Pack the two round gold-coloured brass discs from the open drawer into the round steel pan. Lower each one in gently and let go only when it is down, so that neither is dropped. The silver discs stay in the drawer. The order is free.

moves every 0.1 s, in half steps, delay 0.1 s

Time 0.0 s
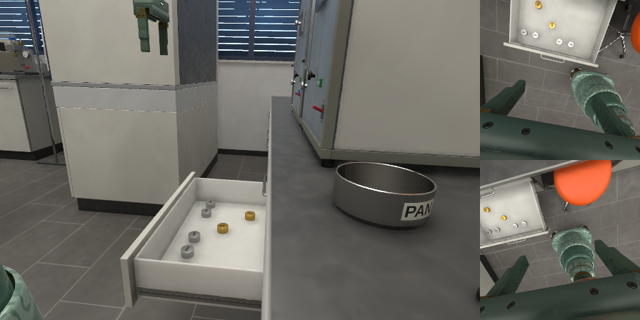C518 R455469346499600500488500401110e435416277 L442489440500600500488500401110e386404475

hold
R500502500 L500502500
R500508500e500500500 L500508500e504498495
R500518500e502502499 L500518500e506498491
R500528500e503512498 L499528498e507506490
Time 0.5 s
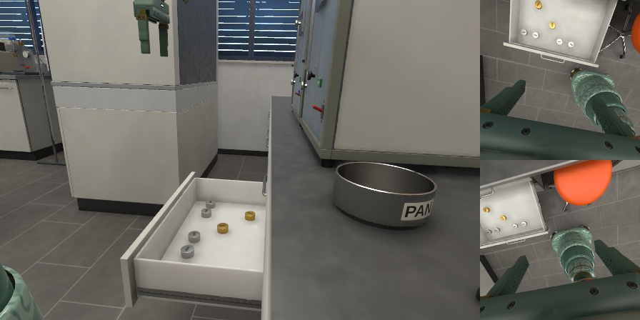C518 R455471346499600500488500401110e435416277 L442491440499600501488501401110e386404475

R500536500e506522498 L499536498e507514490
R499542498e508532497 L500542500e510520490
R500548500e509534496 L500548500e514526492
R502544499e509532499 L500544500e513526494
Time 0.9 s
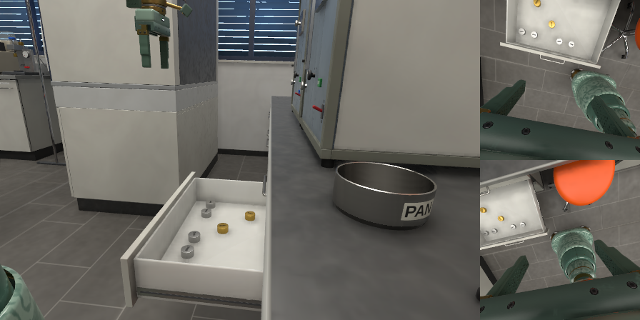C518 R455479346499600500488500401110e436421276 L442500440499600500488500401110e388407473

R500536500e509530499 L500536500e509522491
R499534498e510530497 L500534500e506522491
R499538498e510534497 L499538498501500502500e507526493
R500540500501500502500e513536498 L499540498e509526491
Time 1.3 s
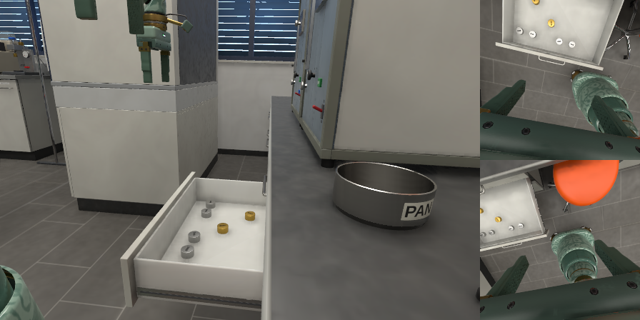C518 R455488346499600500488500401110e438428276 L442509440499600501488500401110e390412471

R500542500e513538498 L500540500e507526490
R498542501e513540498 L500542500e506528491
R498546501e514542500 L500546500e509530491
R500544500e514540500 L498544501e507528490
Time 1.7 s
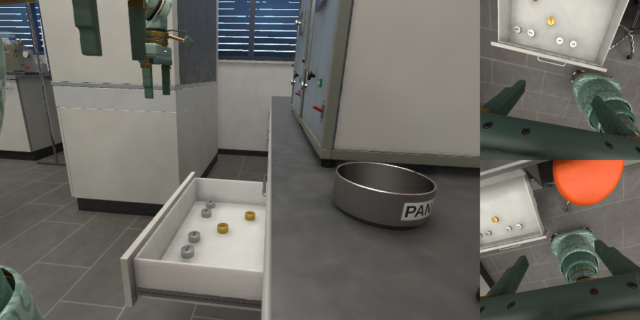C518 R455498346499600500488500401110e441436275 L442518440499600501488501401110e392419469

R499542498e515538497 L500542500e507526490
R499540498e515540497 L499542498e507528490
R500542500e516542498 L499542498e507528490
R500542500e517540500 L500542500e507528490
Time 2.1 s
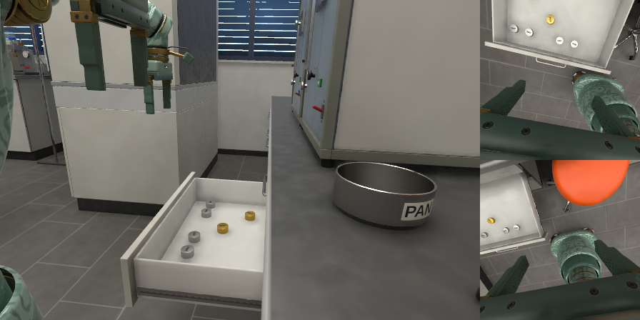C518 R455507346498600500488500401110e445445275 L442527440499600501488501401110e394425467

R498542501e517540500 L498542501e509528489
R497540500e517538500 L498540501e509526489
R499538498e514536500 L499538498e509526489
R500540500e517536500 L499540498e509526489
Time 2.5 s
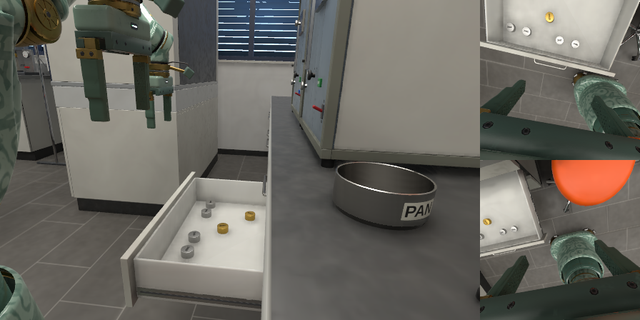C518 R455517346498600500488500401110e448454274 L442537440499600501488501401110e396431464

R498542501e517538500 L498540501e509528489
R498538501e517538500 L498538501e508526487
R497536500e517536500 L499538498e510524486
R499538498e517536500 L500538500e511524485
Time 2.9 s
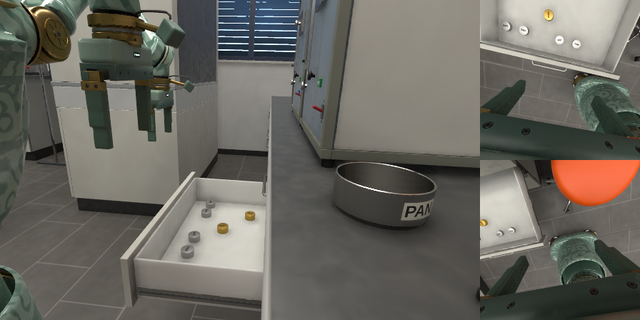C518 R455526346498600500488500401110e452462274 L442546440499600501488501401110e398437462

R499536498e516532501 L500536500e507524483
R497530500499500498500e516530501 L498530501499500498500e499520478
R497520500e511522502 L497520500e499514481
R497510500 L497510500e501504487
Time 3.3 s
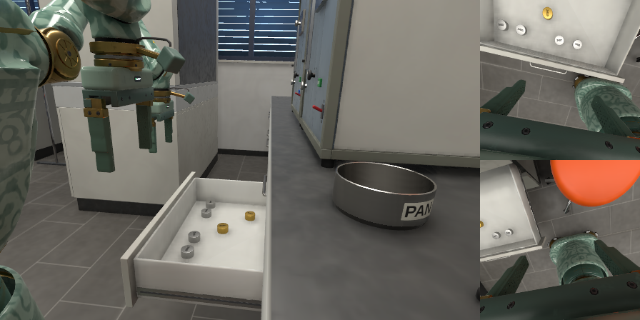C518 R455534346499600500488500401110e455470274 L442554440499600500488500401110e400442458

hold
R498500501
hold
hold
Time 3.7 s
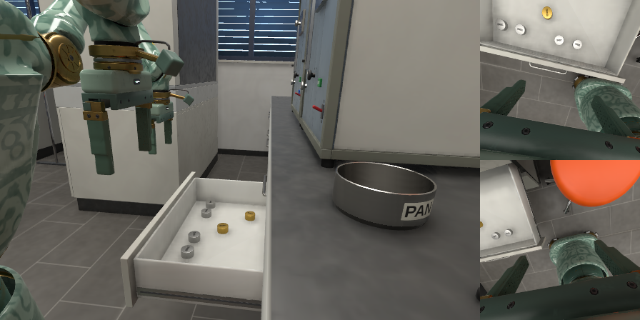C518 R455534346499600500488500401110e456471274 L442554440499600500488500401110e399443456

hold
L515514507500498497460
L533532516499494496460
R500500500 L552548524499486491460
L564556531500476486500
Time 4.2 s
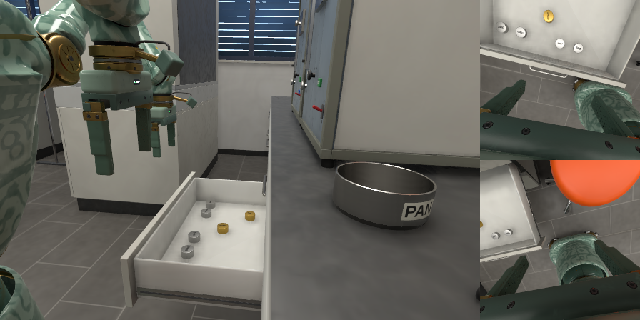C518 R455534346499600500488500401110e456471274 L444556441501600500489500401110e403446458

L569558535502472482460
L572560535502470479500
L573560537502468479500e523584540
L571560538502468479500
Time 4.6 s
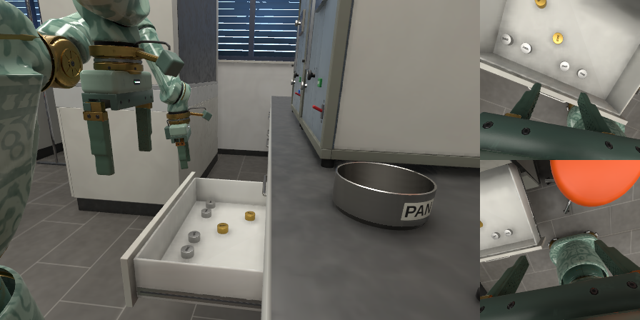C518 R455534346499600500488500401110e456471274 L458569448511599501507500400062e413458466

L571560538505468479500
L571560538508468480500
L571560538508468480500
L571558538509468479500
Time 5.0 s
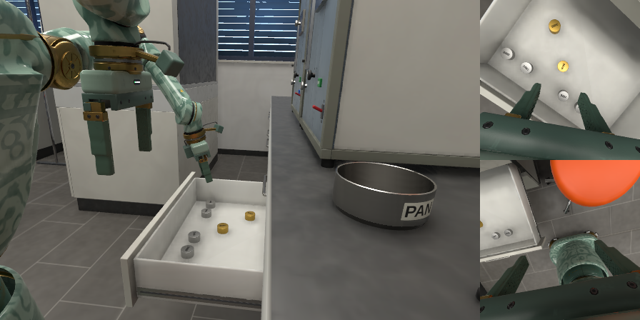C518 R455534346499600500488500401110e456471274 L475585457525596509533500406062e415481474

L569560539510468480500
L569560542510468480500e487658482
L566562541512468482500e504640465
L564564538513470484500
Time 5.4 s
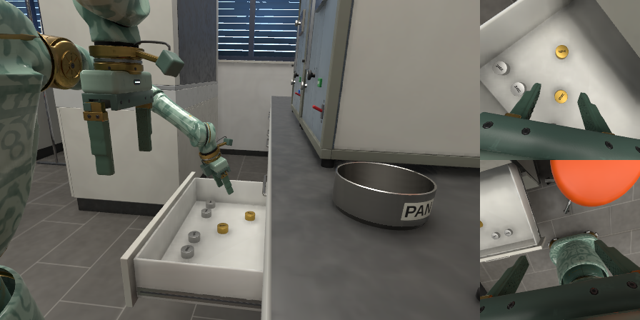C518 R455534346499600500488500401110e456471274 L490598466535591522555500416062e411514474

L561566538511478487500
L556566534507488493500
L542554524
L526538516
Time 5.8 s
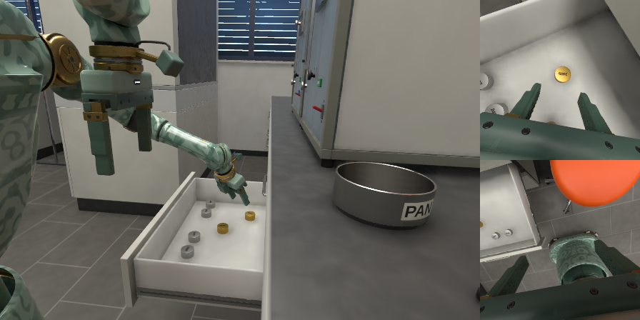C518 R455534346499600500488500401110e456471274 L504613475537586534568500427062e417537463

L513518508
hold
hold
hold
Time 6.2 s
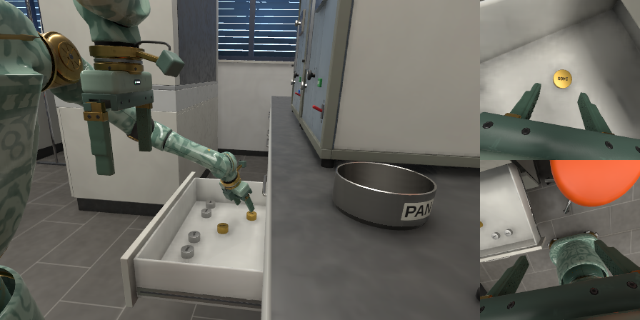C518 R455534346499600500488500401110e456471274 L507619477537586535568500427062e421542459

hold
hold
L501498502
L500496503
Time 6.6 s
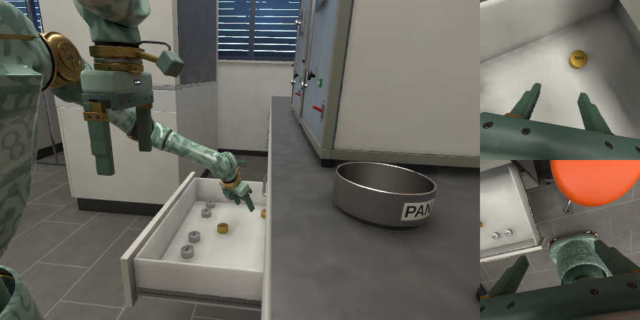C518 R455534346499600500488500401110e456471274 L507619477538586535568500427062e421541459

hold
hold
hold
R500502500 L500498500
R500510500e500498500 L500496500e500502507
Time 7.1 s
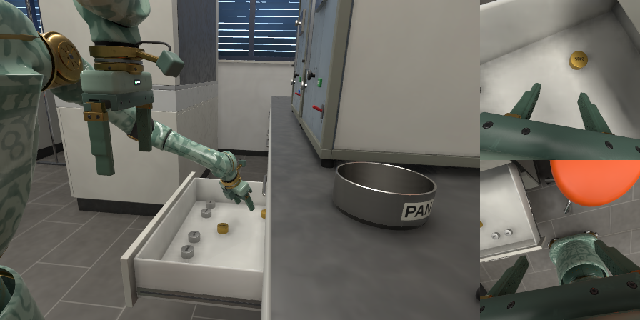C518 R455534346499600500488500401110e456471274 L507618477538586535568500427062e421541459

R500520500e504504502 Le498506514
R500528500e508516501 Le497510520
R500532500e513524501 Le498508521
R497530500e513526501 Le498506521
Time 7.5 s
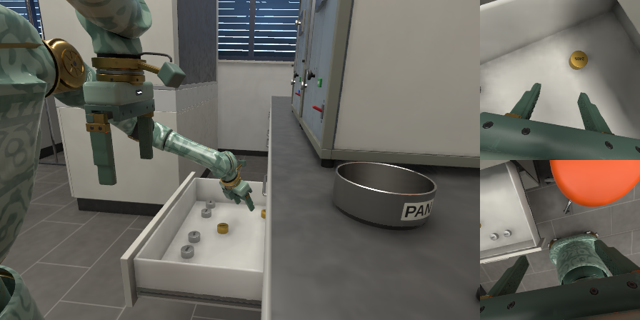C518 R455538346499600500488500401110e457473275 L507618477538586535568500427062e420542462

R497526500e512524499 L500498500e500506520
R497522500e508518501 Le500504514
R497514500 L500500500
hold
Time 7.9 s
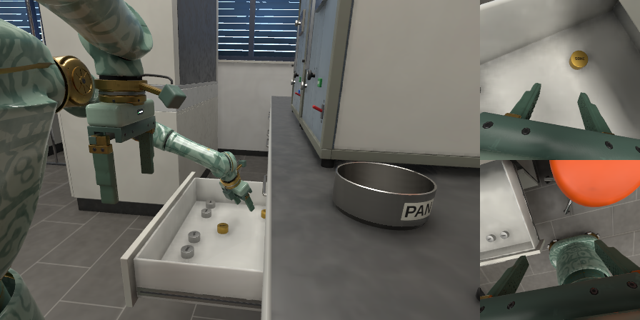C518 R455545346499600500488500401110e460478275 L507619477538586535568500427062e420544466

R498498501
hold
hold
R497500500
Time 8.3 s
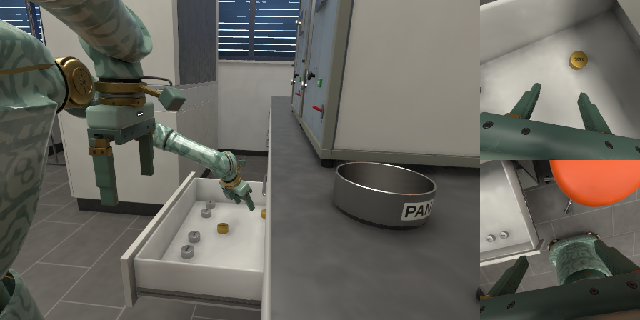C518 R455545346499600500488500401110e460478275 L507618477538586535568500427062e420544466

L500496500
L499482498
L503472500502504499500
L515482507502518496500
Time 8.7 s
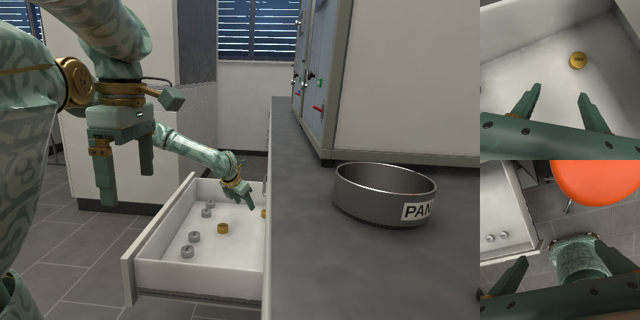C518 R455546346499600500488500401110e460478275 L507617477538586535568500427062e420543466

L526498513504530495500
L530506515504534495500
L529508514504534495500
L528510515504534495500
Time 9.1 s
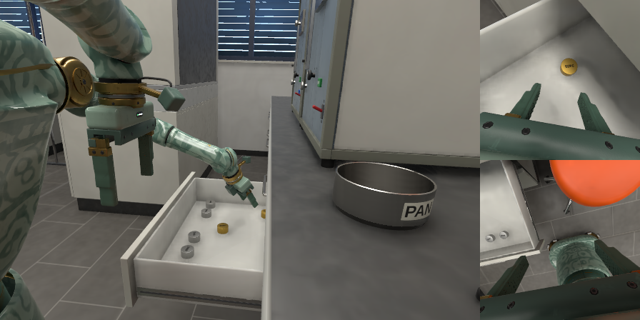C518 R455546346499600500488500401110e460478275 L512616479546584529553500415062e421541467

L528510515503532493500
L525510514501528494500
L523508511502522496500
L512504506502512496500
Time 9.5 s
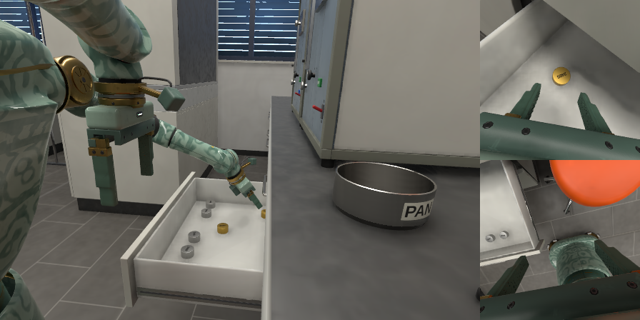C518 R455545346499600500488500401110e460478275 L518618482554582520534500406062e423542466

hold
hold
hold
L512518504498500501500
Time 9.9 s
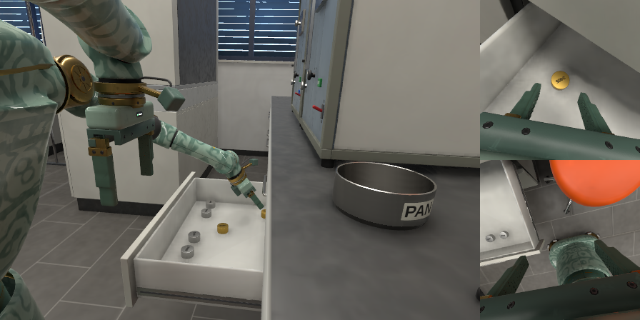C518 R455545346499600500488500401110e460478275 L520619483557580516527500404062e424543465

L525536507498502501500
L531544505
L529538506
L521530505
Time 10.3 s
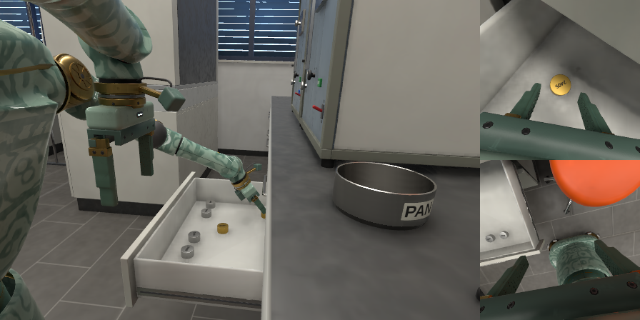C518 R455546346499600500488500401110e460478275 L524625485557581515526500403062e431548459

L515522504e531516475
L510514503
L506508501
L502500499500500500500
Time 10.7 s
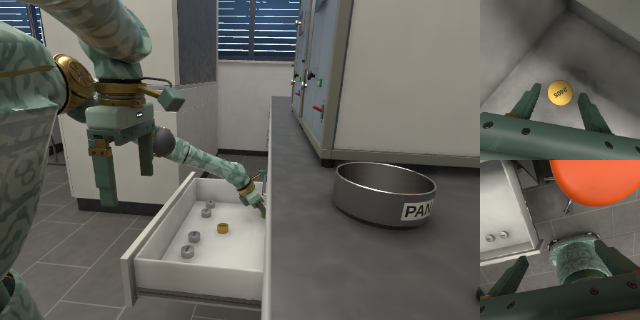C518 R455546346499600500488500401110e460478275 L528631486557581515526500403062e438552453

hold
hold
hold
hold
Le505486507
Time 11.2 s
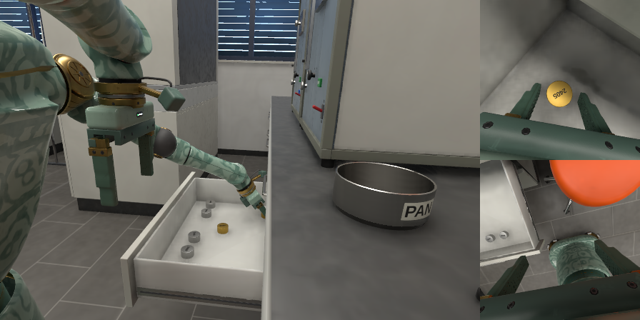C518 R455546346499600500488500401110e460478275 L529631486557581515526500403062e439553452

L500498500
Le507484507
L500498500500500500460
L500496503500500500460
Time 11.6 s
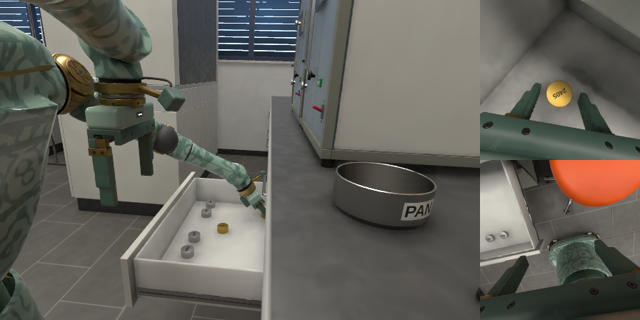C518 R455546346499600500488500401110e460478275 L529631486557581515526500403062e440550453

L499498498500500500460
L499498498500500500490
L500498500500500500490
L500498500500500500490
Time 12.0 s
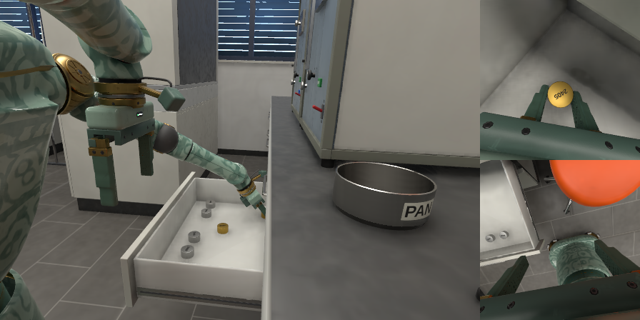C518 R455546346499600500488500401110e460478275 L528631486556581515526500403038e440549453

hold
L497496500
L492488499
L483474497e473470539
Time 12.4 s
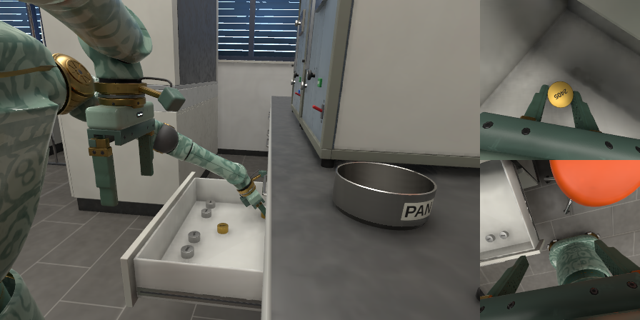C518 R455546346499600500488500401110e460478275 L528631486556581515526500403038e440549453

L472456495e458452555
L456432490
L447414484
L444404481497502507500
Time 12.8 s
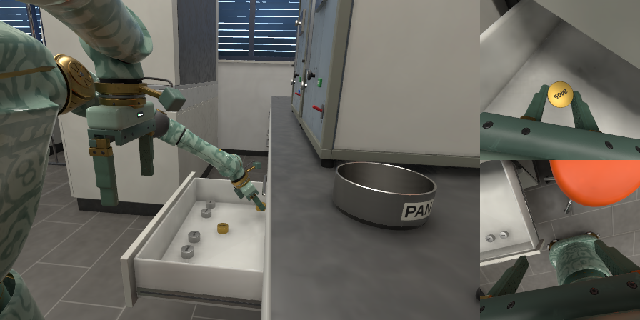C518 R455546346499600500488500401110e460478275 L523623484556581515526500403038e431540464

L449402480496502515500
L456400480495504521500
L461398479493508525500
L462396478491508529500
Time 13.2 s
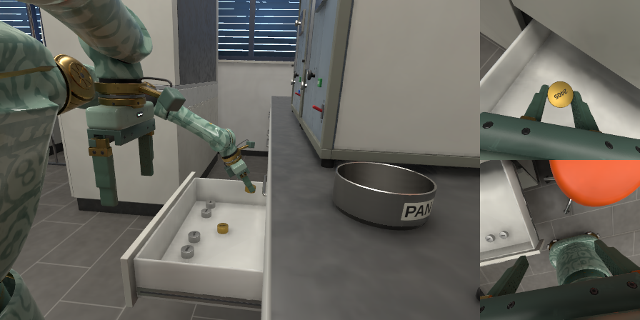C518 R455546346499600500488500401110e460478275 L510599480547588512524501403038e421520474

L462396478492510530500
L465394478494510526500
L468392479496510522500
L468392476497510520500
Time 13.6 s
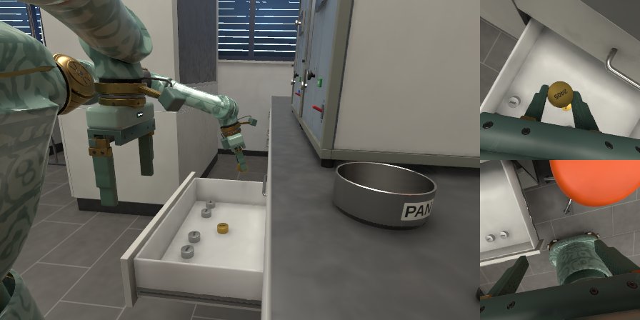C518 R455546346499600500488500401110e460478275 L503577475528596506518500402038e417508476

L470392475497510517500
L475394469498510514500
L482396461498510511500
L491400453499510508500
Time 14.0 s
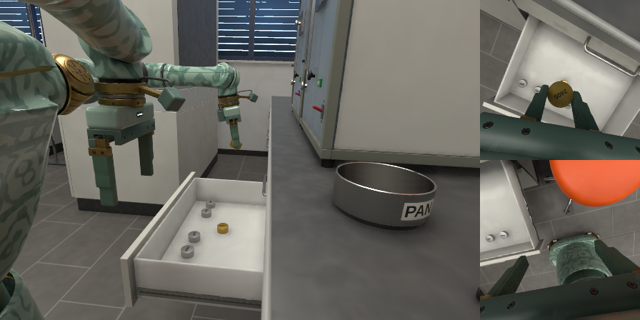C518 R455546346499600500488500401110e460478275 L497555469517599502512500401038e415503476

L500406441499510506500
L510416431500510503500e568552481
L524426424500510500500e579530473
L536436413500512497500e583504468
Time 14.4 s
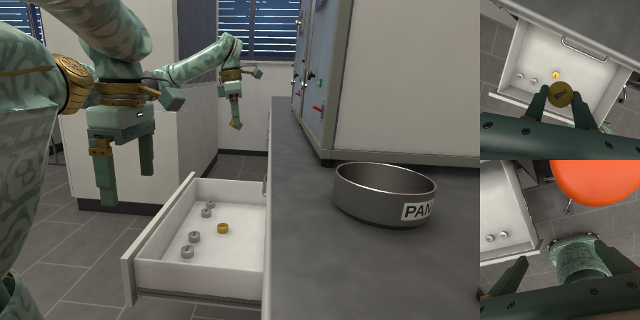C518 R455545346499600500488500401110e460478275 L498537456513599501505500400038e425511474

L544452407499512496500e573490468
L549466406500510493500e564480466
L553478406499508491500e562480463
L557488408497508490500e561486459
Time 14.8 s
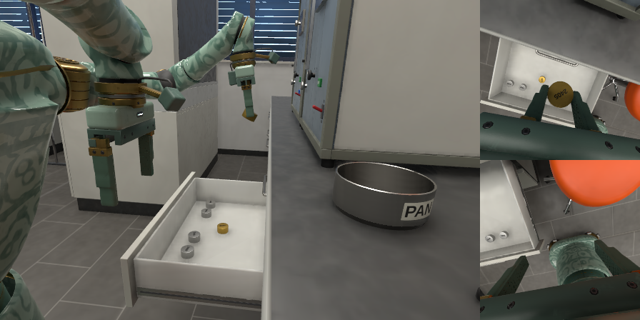C518 R455546346499600500488500401110e460478275 L507529438516599500498500400038e442510466

L562496407499510488500e562500453
L562500407500510486500
L563502409497508485500
L563502409497508485500
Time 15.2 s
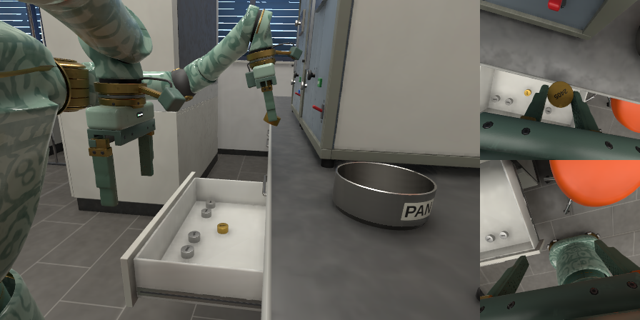C518 R455546346499600500488500401110e460478275 L522528416525597498491501400038e456509456

L563504409497510482500
L564504408496510481500
L564504408496510481500
L563504409496510481500
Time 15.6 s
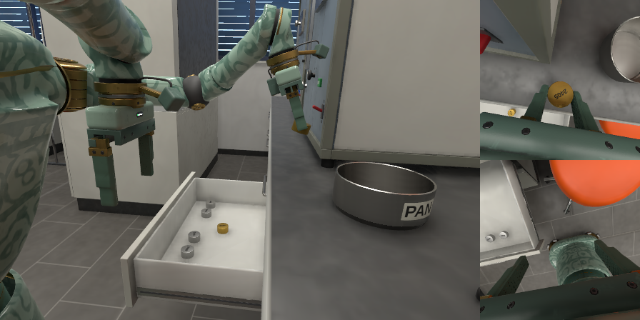C518 R455546346499600500488500401110e460478275 L536529396536593495484500401038e468513441

L563502409496508481500e537532417
L564502408494508482500e531532412
L564504408494508482500
L563504409494508482500
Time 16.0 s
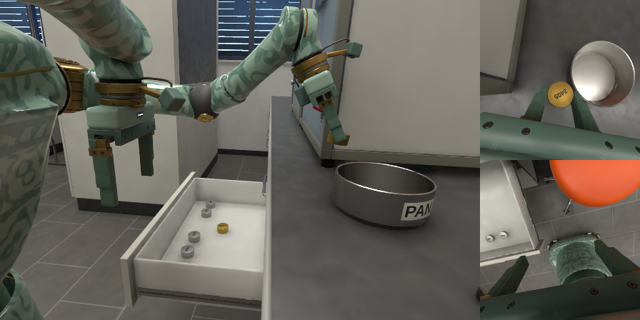C518 R455546346499600500488500401110e460478275 L550530375547588489478500402038e476518423

L559504411494508482500
L557504415495506486500
L550504422497504492500
L537502442498502494500
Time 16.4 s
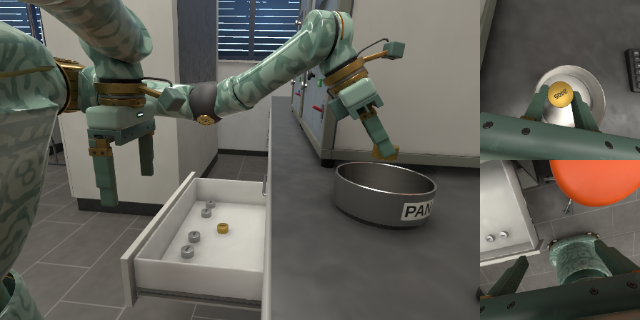C518 R455546346499600500488500401110e460478275 L564531356555582485473500404038e480517405

L523500464
L511500485
hold
hold
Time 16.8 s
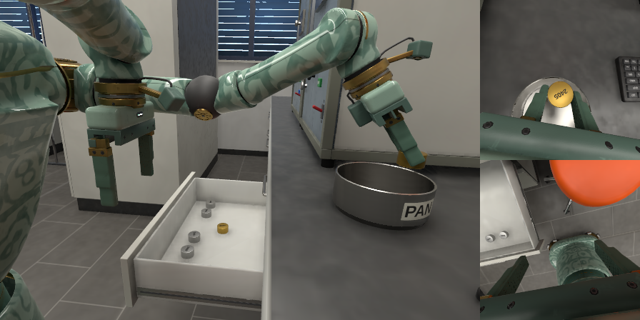C518 R455546346499600500488500401110e460478275 L568531349556581484473500404038e480512394

L498500501
hold
hold
L498514501
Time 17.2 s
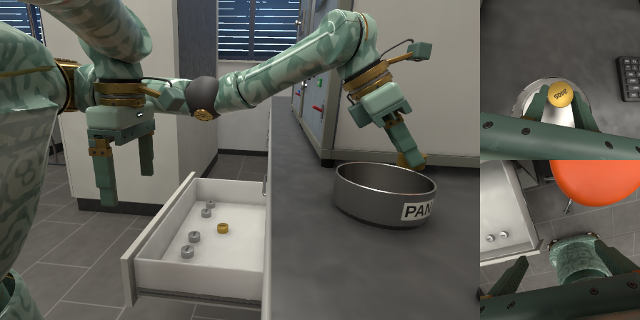C518 R455546346499600500488500401110e460478275 L568532349556581484473500404038e480513394

L498538501
L498556501
L498564501
L498554501
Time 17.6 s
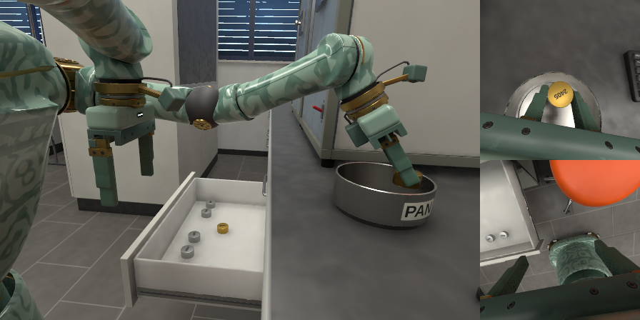C518 R455546346499600500488500401110e460478275 L568542349556581484472500404038e480518396

L497536500
L497520500
L497514500
L498510501
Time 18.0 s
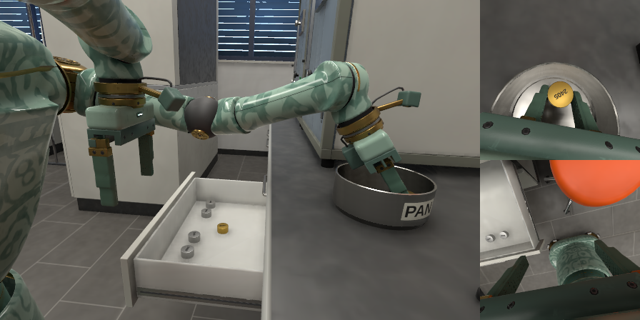C518 R455546346499600500488500401110e460478275 L568550350556581484472500404038e479523397

L498506501
L497502500
L497502500
hold
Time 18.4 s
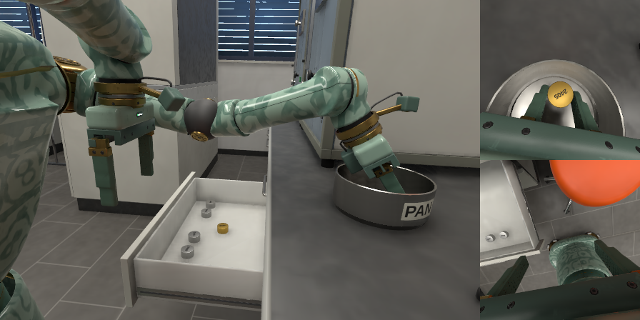C518 R455545346499600500488500401110e460478275 L568551350556581484472500404038e479525397

L500504500
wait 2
L500498500
hold
R500498500
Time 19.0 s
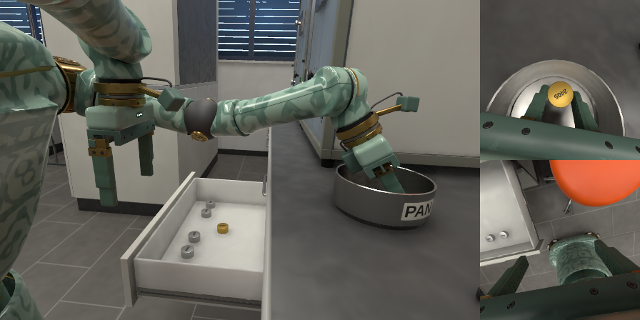C518 R455546346499600500488500401110e460478275 L568551350556581484472500404038e479525397

hold
hold
L497500500500500500513
hold
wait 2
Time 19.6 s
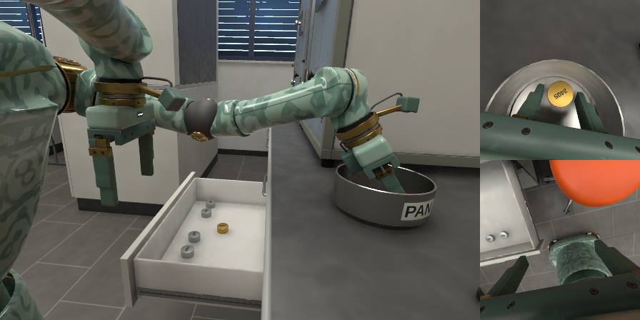C518 R455545346499600500488500401110e460478275 L568552349556581484472500404051e479525397

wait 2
L498476501
L498452501
L497424500
L491408504
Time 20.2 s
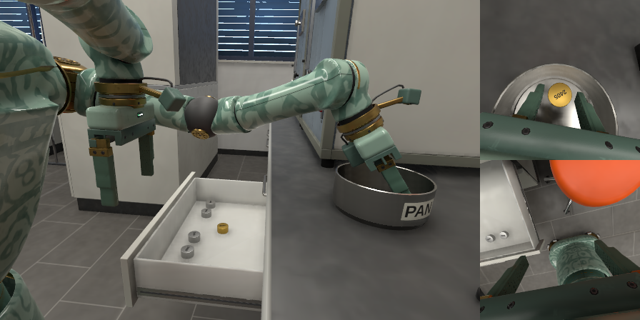C518 R455546346499600500488500401110e460478275 L568547350556581484472500404051e479522397

L470414524500496500500
L448432547501492502511
L432462563501488504500
L422486573502484506500e489522581
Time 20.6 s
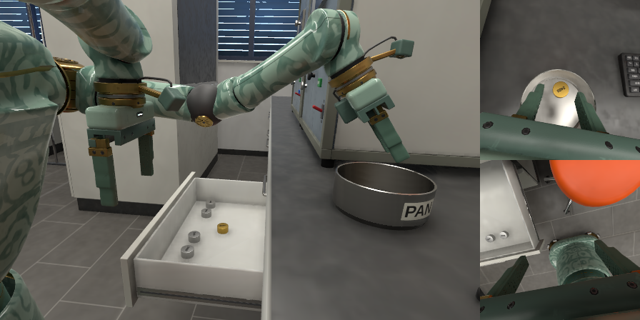C518 R455546346499600500488500401110e460478275 L562529355557581485475500403063e480517401

L417496576501482509500
L415498578503480510500
L417502576503478510500
L417504576501478509500
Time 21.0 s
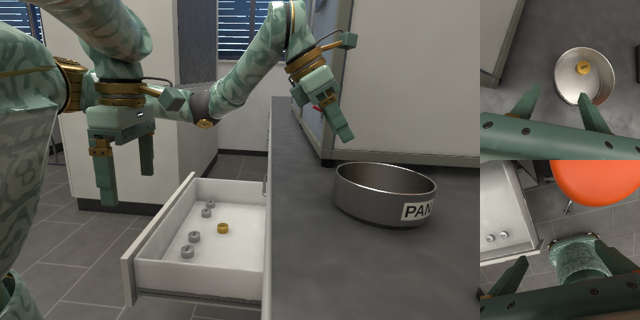C518 R455546346499600500488500401110e460478275 L545527371554584493488500401062e477521420

L415510578500480510500
L418516578501480512500
L422526580501478512500
L424534579498478511500
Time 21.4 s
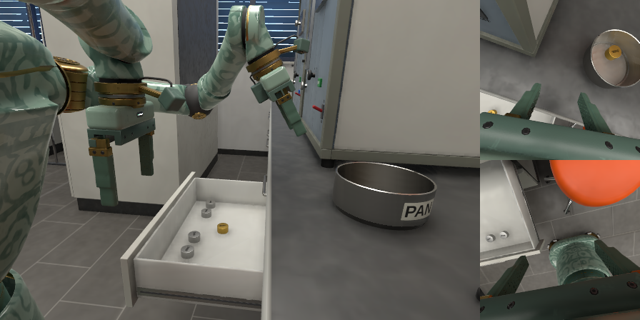C518 R455545346499600500488500401110e460478275 L527529387550587502504500400062e468518439

L426540579498478511500e437502574
L430548577498478511500
L436558575498478511500
L440564575498478511500
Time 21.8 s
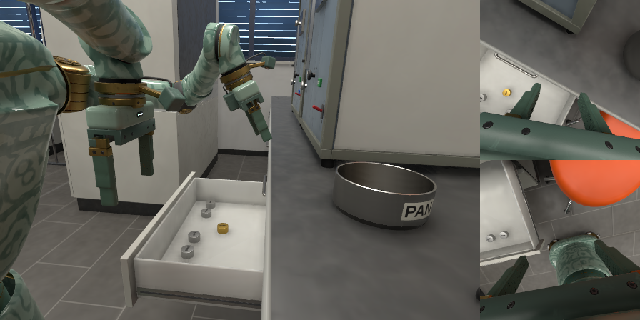C518 R455546346499600500488500401110e460478275 L511537404544590508520499402062e455518456

L446570573499478508500
L453574568499478508500
L458580565497480510500
L462584561496480508500
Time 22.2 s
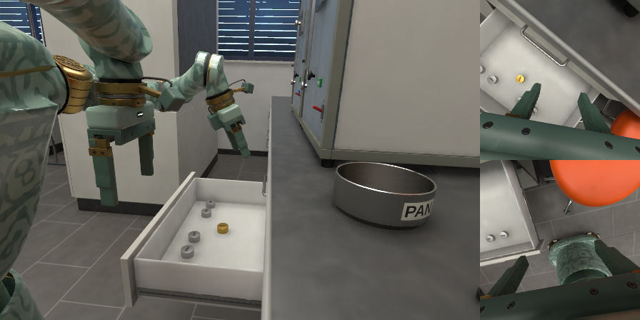C518 R455545346499600500488500401110e460478275 L501550418537592513534500406062e437519468

L467586558497478507500
L471588555497478507500
L472590554496480508500
L472588554495480506500
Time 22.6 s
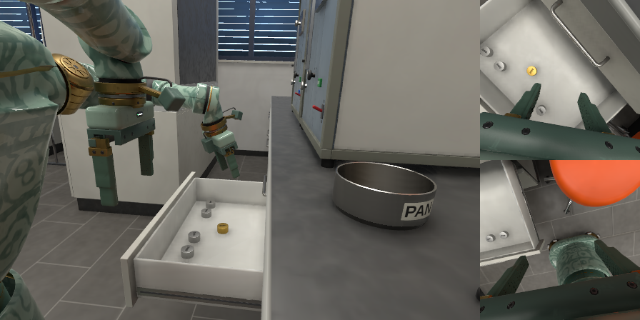C518 R455545346499600500488500401110e460478275 L492572433528594517550500414062e425515473

L472588554495480506500
L472588554495480506500
L475590555496482505500
L477590551498486504500
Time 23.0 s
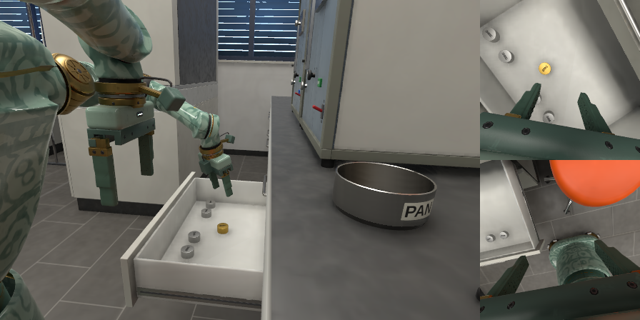C518 R455545346499600500488500401110e460478275 L486592445521596516563500422062e420513475

L486590542498490501500
L496586532
L501568522500498500500
L503544510
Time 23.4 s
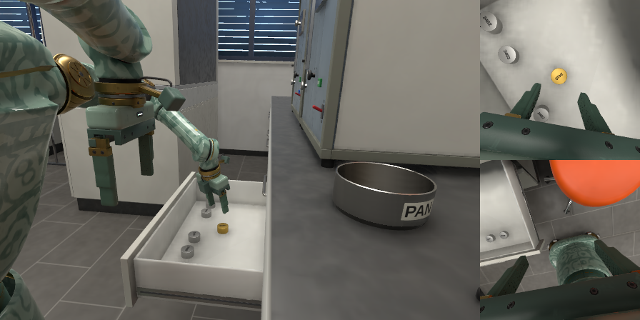C518 R455545346499600500488500401110e460478275 L483612455518597517569500427062e420519474

L502520503
hold
L500498500
hold
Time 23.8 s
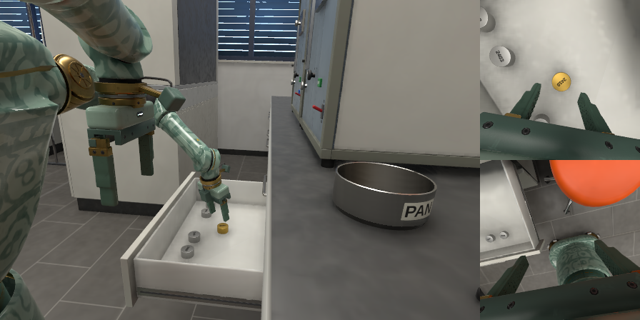C518 R455545346499600500488500401110e460478275 L484618456518597517569500427062e422523473

L500502500
L504520502
L509540506500502500500
L512548506
L511544505
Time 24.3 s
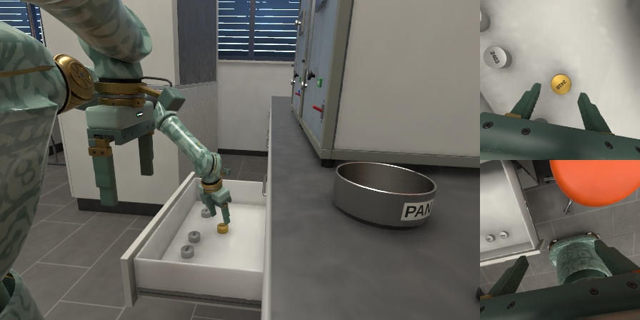C518 R455545346499600500488500401110e460478275 L484621457518597517569500427062e423526472

L508534504
L503524505
L502514503
L501508502
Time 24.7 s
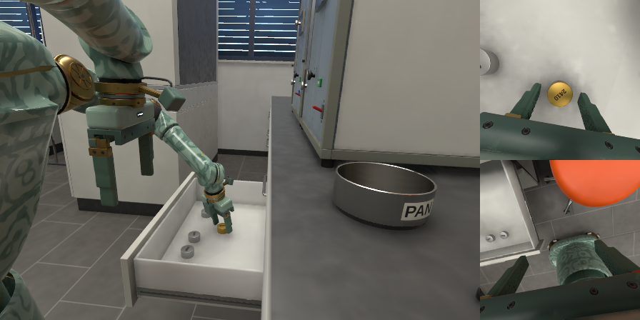C518 R455545346499600500488500401110e460478275 L487631458518597517568500427062e425532470

hold
hold
hold
L500498500500500500460
L500500500500500500460
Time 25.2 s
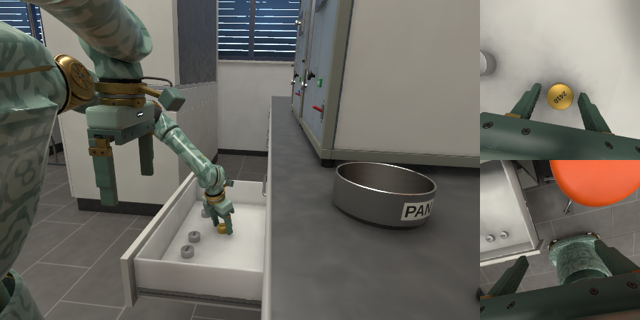C518 R455545346499600500488500401110e460478275 L487632458518597517568500427062e425533469

L500500500500500500460
L499498498500500500490
L499498498500500500490
L500498500500500500490
hold
L497494500
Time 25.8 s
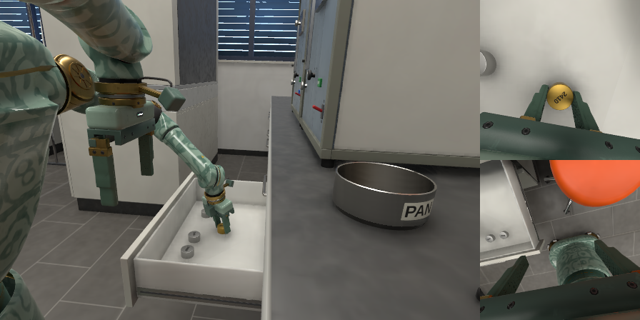C518 R455545346499600500488500401110e460478275 L487632458518597517568500427039e425533469

L496482498
L494466495
L490444490
L488418486
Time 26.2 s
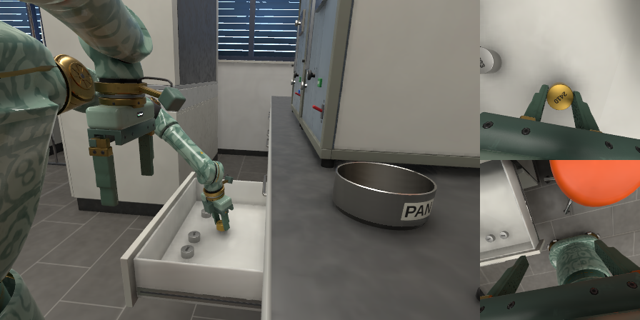C518 R455546346499600500488500401110e460478275 L486627457518597517568500427039e424531470

L488402479
L495398472500502500500
L504400465500508500500
L514402458498512501500
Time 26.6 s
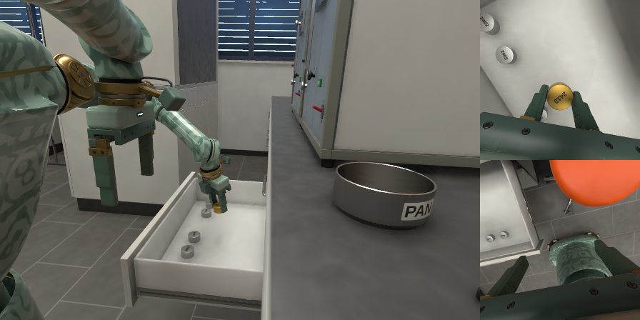C518 R455545346499600500488500401110e460478275 L484607452518597517567500426039e421519474

L520404452498516501500
L524406448500520500500
L529408448500522500500
L531410446500524500500
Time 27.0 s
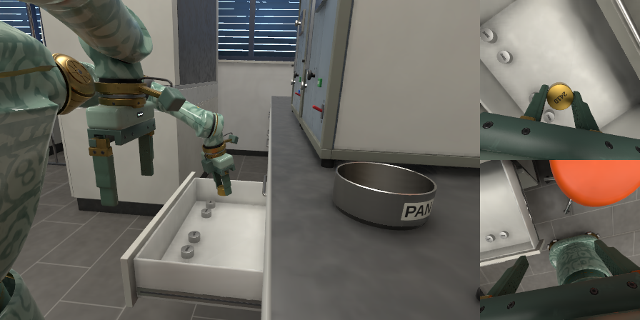C518 R455546346499600500488500401110e460478275 L489587442520597514557500418039e421514475

L531410446499524498500
L528408446499522498500e541510485
L528410446500522500500
L531412444500522500500
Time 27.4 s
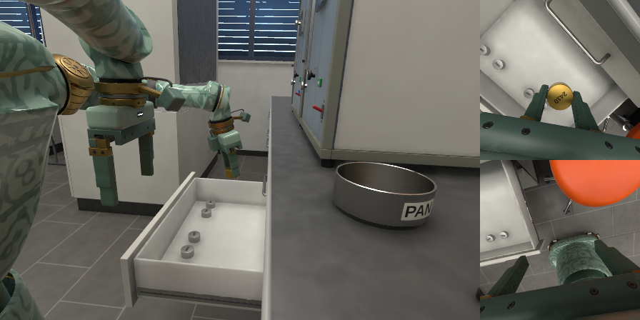C518 R455546346499600500488500401110e460478275 L496567430522597510542500409039e428517472

L534416441500522500500
L538418439502522499500
L540424435502522499500
L545430431499522498500
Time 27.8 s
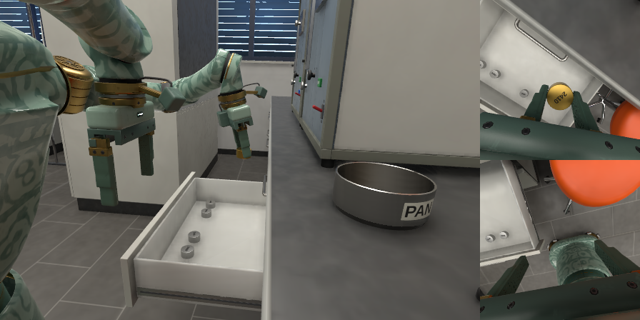C518 R455545346499600500488500401110e460478275 L504549417523597507526500404039e443519465

L548438429499522498500
L553444426500520500500
L555452422502520499500
L556460421500522497500
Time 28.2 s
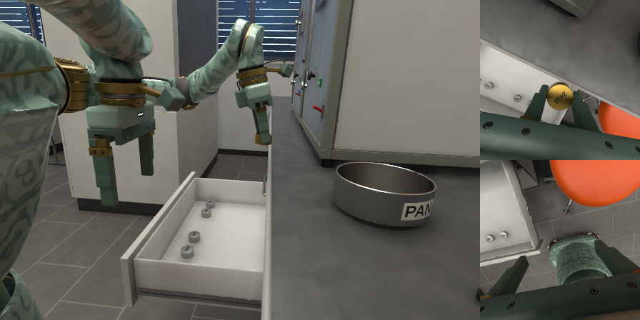C518 R455546346499600500488500401110e460478275 L515537401523597503511500401039e459515452

L561468420499522498500
L564476420499522498500
L565486419499522498500
L568492420498522497500
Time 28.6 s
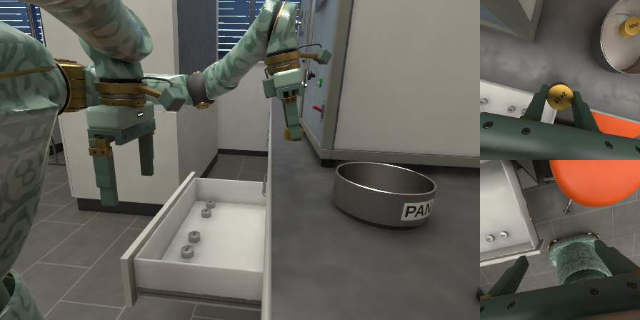C518 R455546346499600500488500401110e460478275 L529531383523597499493500400039e472511434

L568500420499520496500
L568506420500520497500
L568510422499518498500
L564512428499512498500
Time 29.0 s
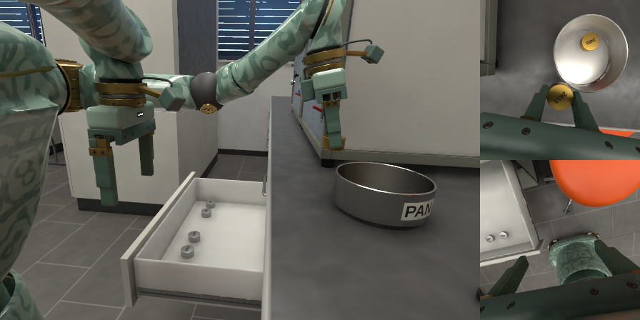C518 R455546346499600500488500401110e460478275 L545531366522597495478500403039e480511410

L553512440500508497500
L537506456
L523502477
L511502492
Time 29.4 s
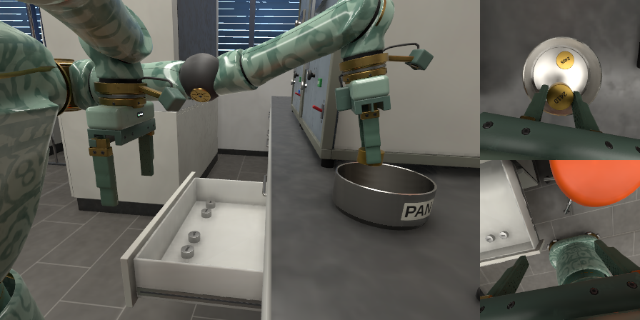C518 R455545346499600500488500401110e460478275 L555533354522597494473500404039e480502387

L504500502499500498500
hold
L498498501
L498510501
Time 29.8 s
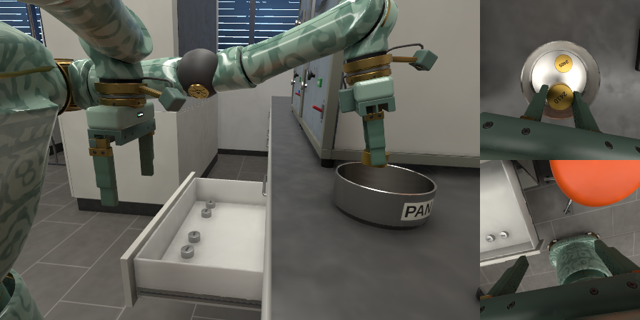C518 R455546346499600500488500401110e460478275 L556534354523597493472500404039e479500385

L498532501
L500550503
L500560503
L497554500
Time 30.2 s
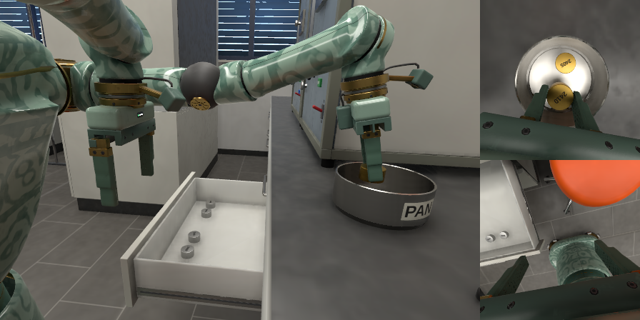C518 R455546346499600500488500401110e460478275 L556542354523597493473500404039e480506387

L498538501
L498524501
L497514500
L499510498
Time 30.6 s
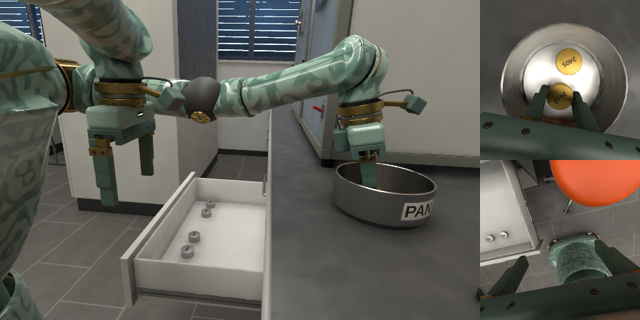C518 R455545346499600500488500401110e460478275 L556551354523597493472500404039e480513389

L500506500
L497504500
L497502500
L498504501
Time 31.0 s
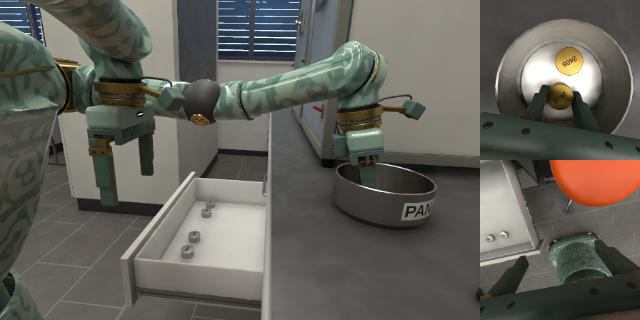C518 R455545346499600500488500401110e460478275 L556552354524597493472500404039e480514389

hold
hold
L500498500
hold
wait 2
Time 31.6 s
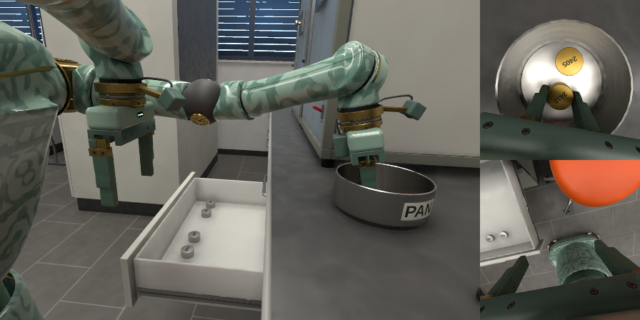C518 R455546346499600500488500401110e460478275 L556552354523597493472500404039e480514389

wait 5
L498498501500500500512
hold
hold
L499498498
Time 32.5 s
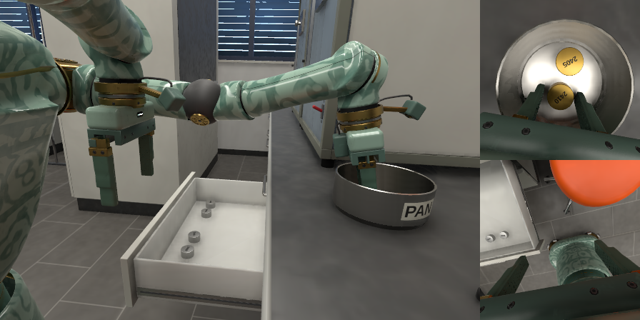C518 R455546346499600500488500401110e460478275 L556552354523597493472500404051e480514389

L499490498
L497474500
L496450501
L496424501
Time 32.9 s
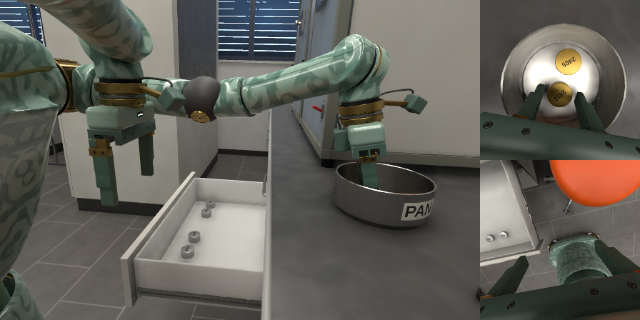C518 R455546346499600500488500401110e460478275 L556549354523597493473500404051e480513389

L483414504
L462420512
L442440519
L429464524500500500500e504528578
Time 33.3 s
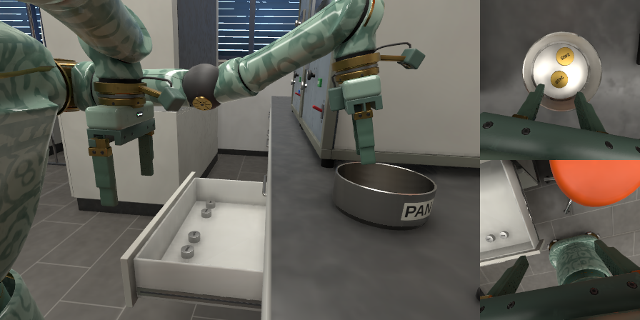C518 R455546346499600500488500401110e460478275 L550532355524597493473500404051e480507391

L430484523e500514583
L446496517e496500564
L465498510
hold
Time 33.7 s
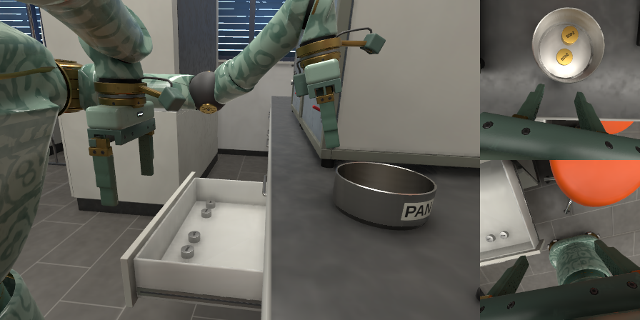C518 R455545346499600500488500401110e460478275 L538528359524597493473500404051e480510407

hold
L497500500
hold
hold
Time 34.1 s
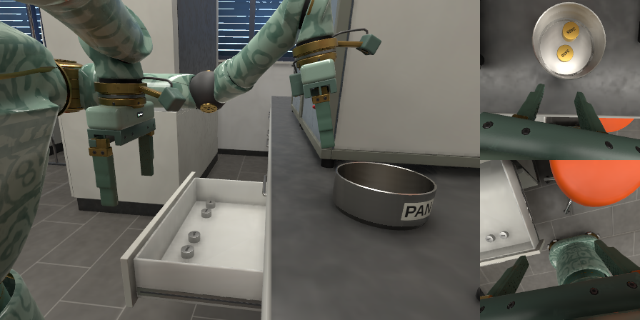C518 R455546346499600500488500401110e460478275 L536528359523597493473500404051e480510408

hold
hold
hold
hold
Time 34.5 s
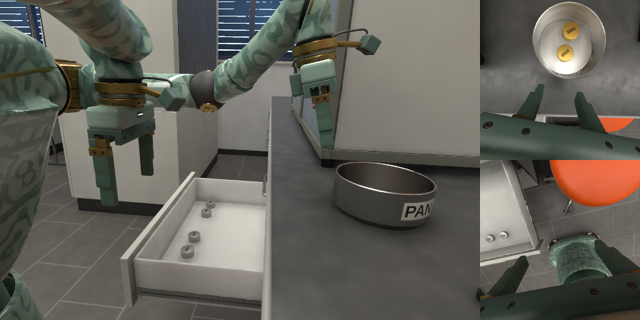C518 R455546346499600500488500401110e460478275 L536528359523597493473500404051e480510408

hold
hold
hold
hold
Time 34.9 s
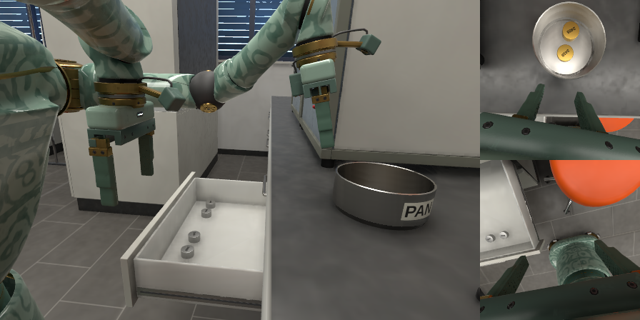C518 R455545346499600500488500401110e460478275 L536528359523597493473500404051e480510408

done
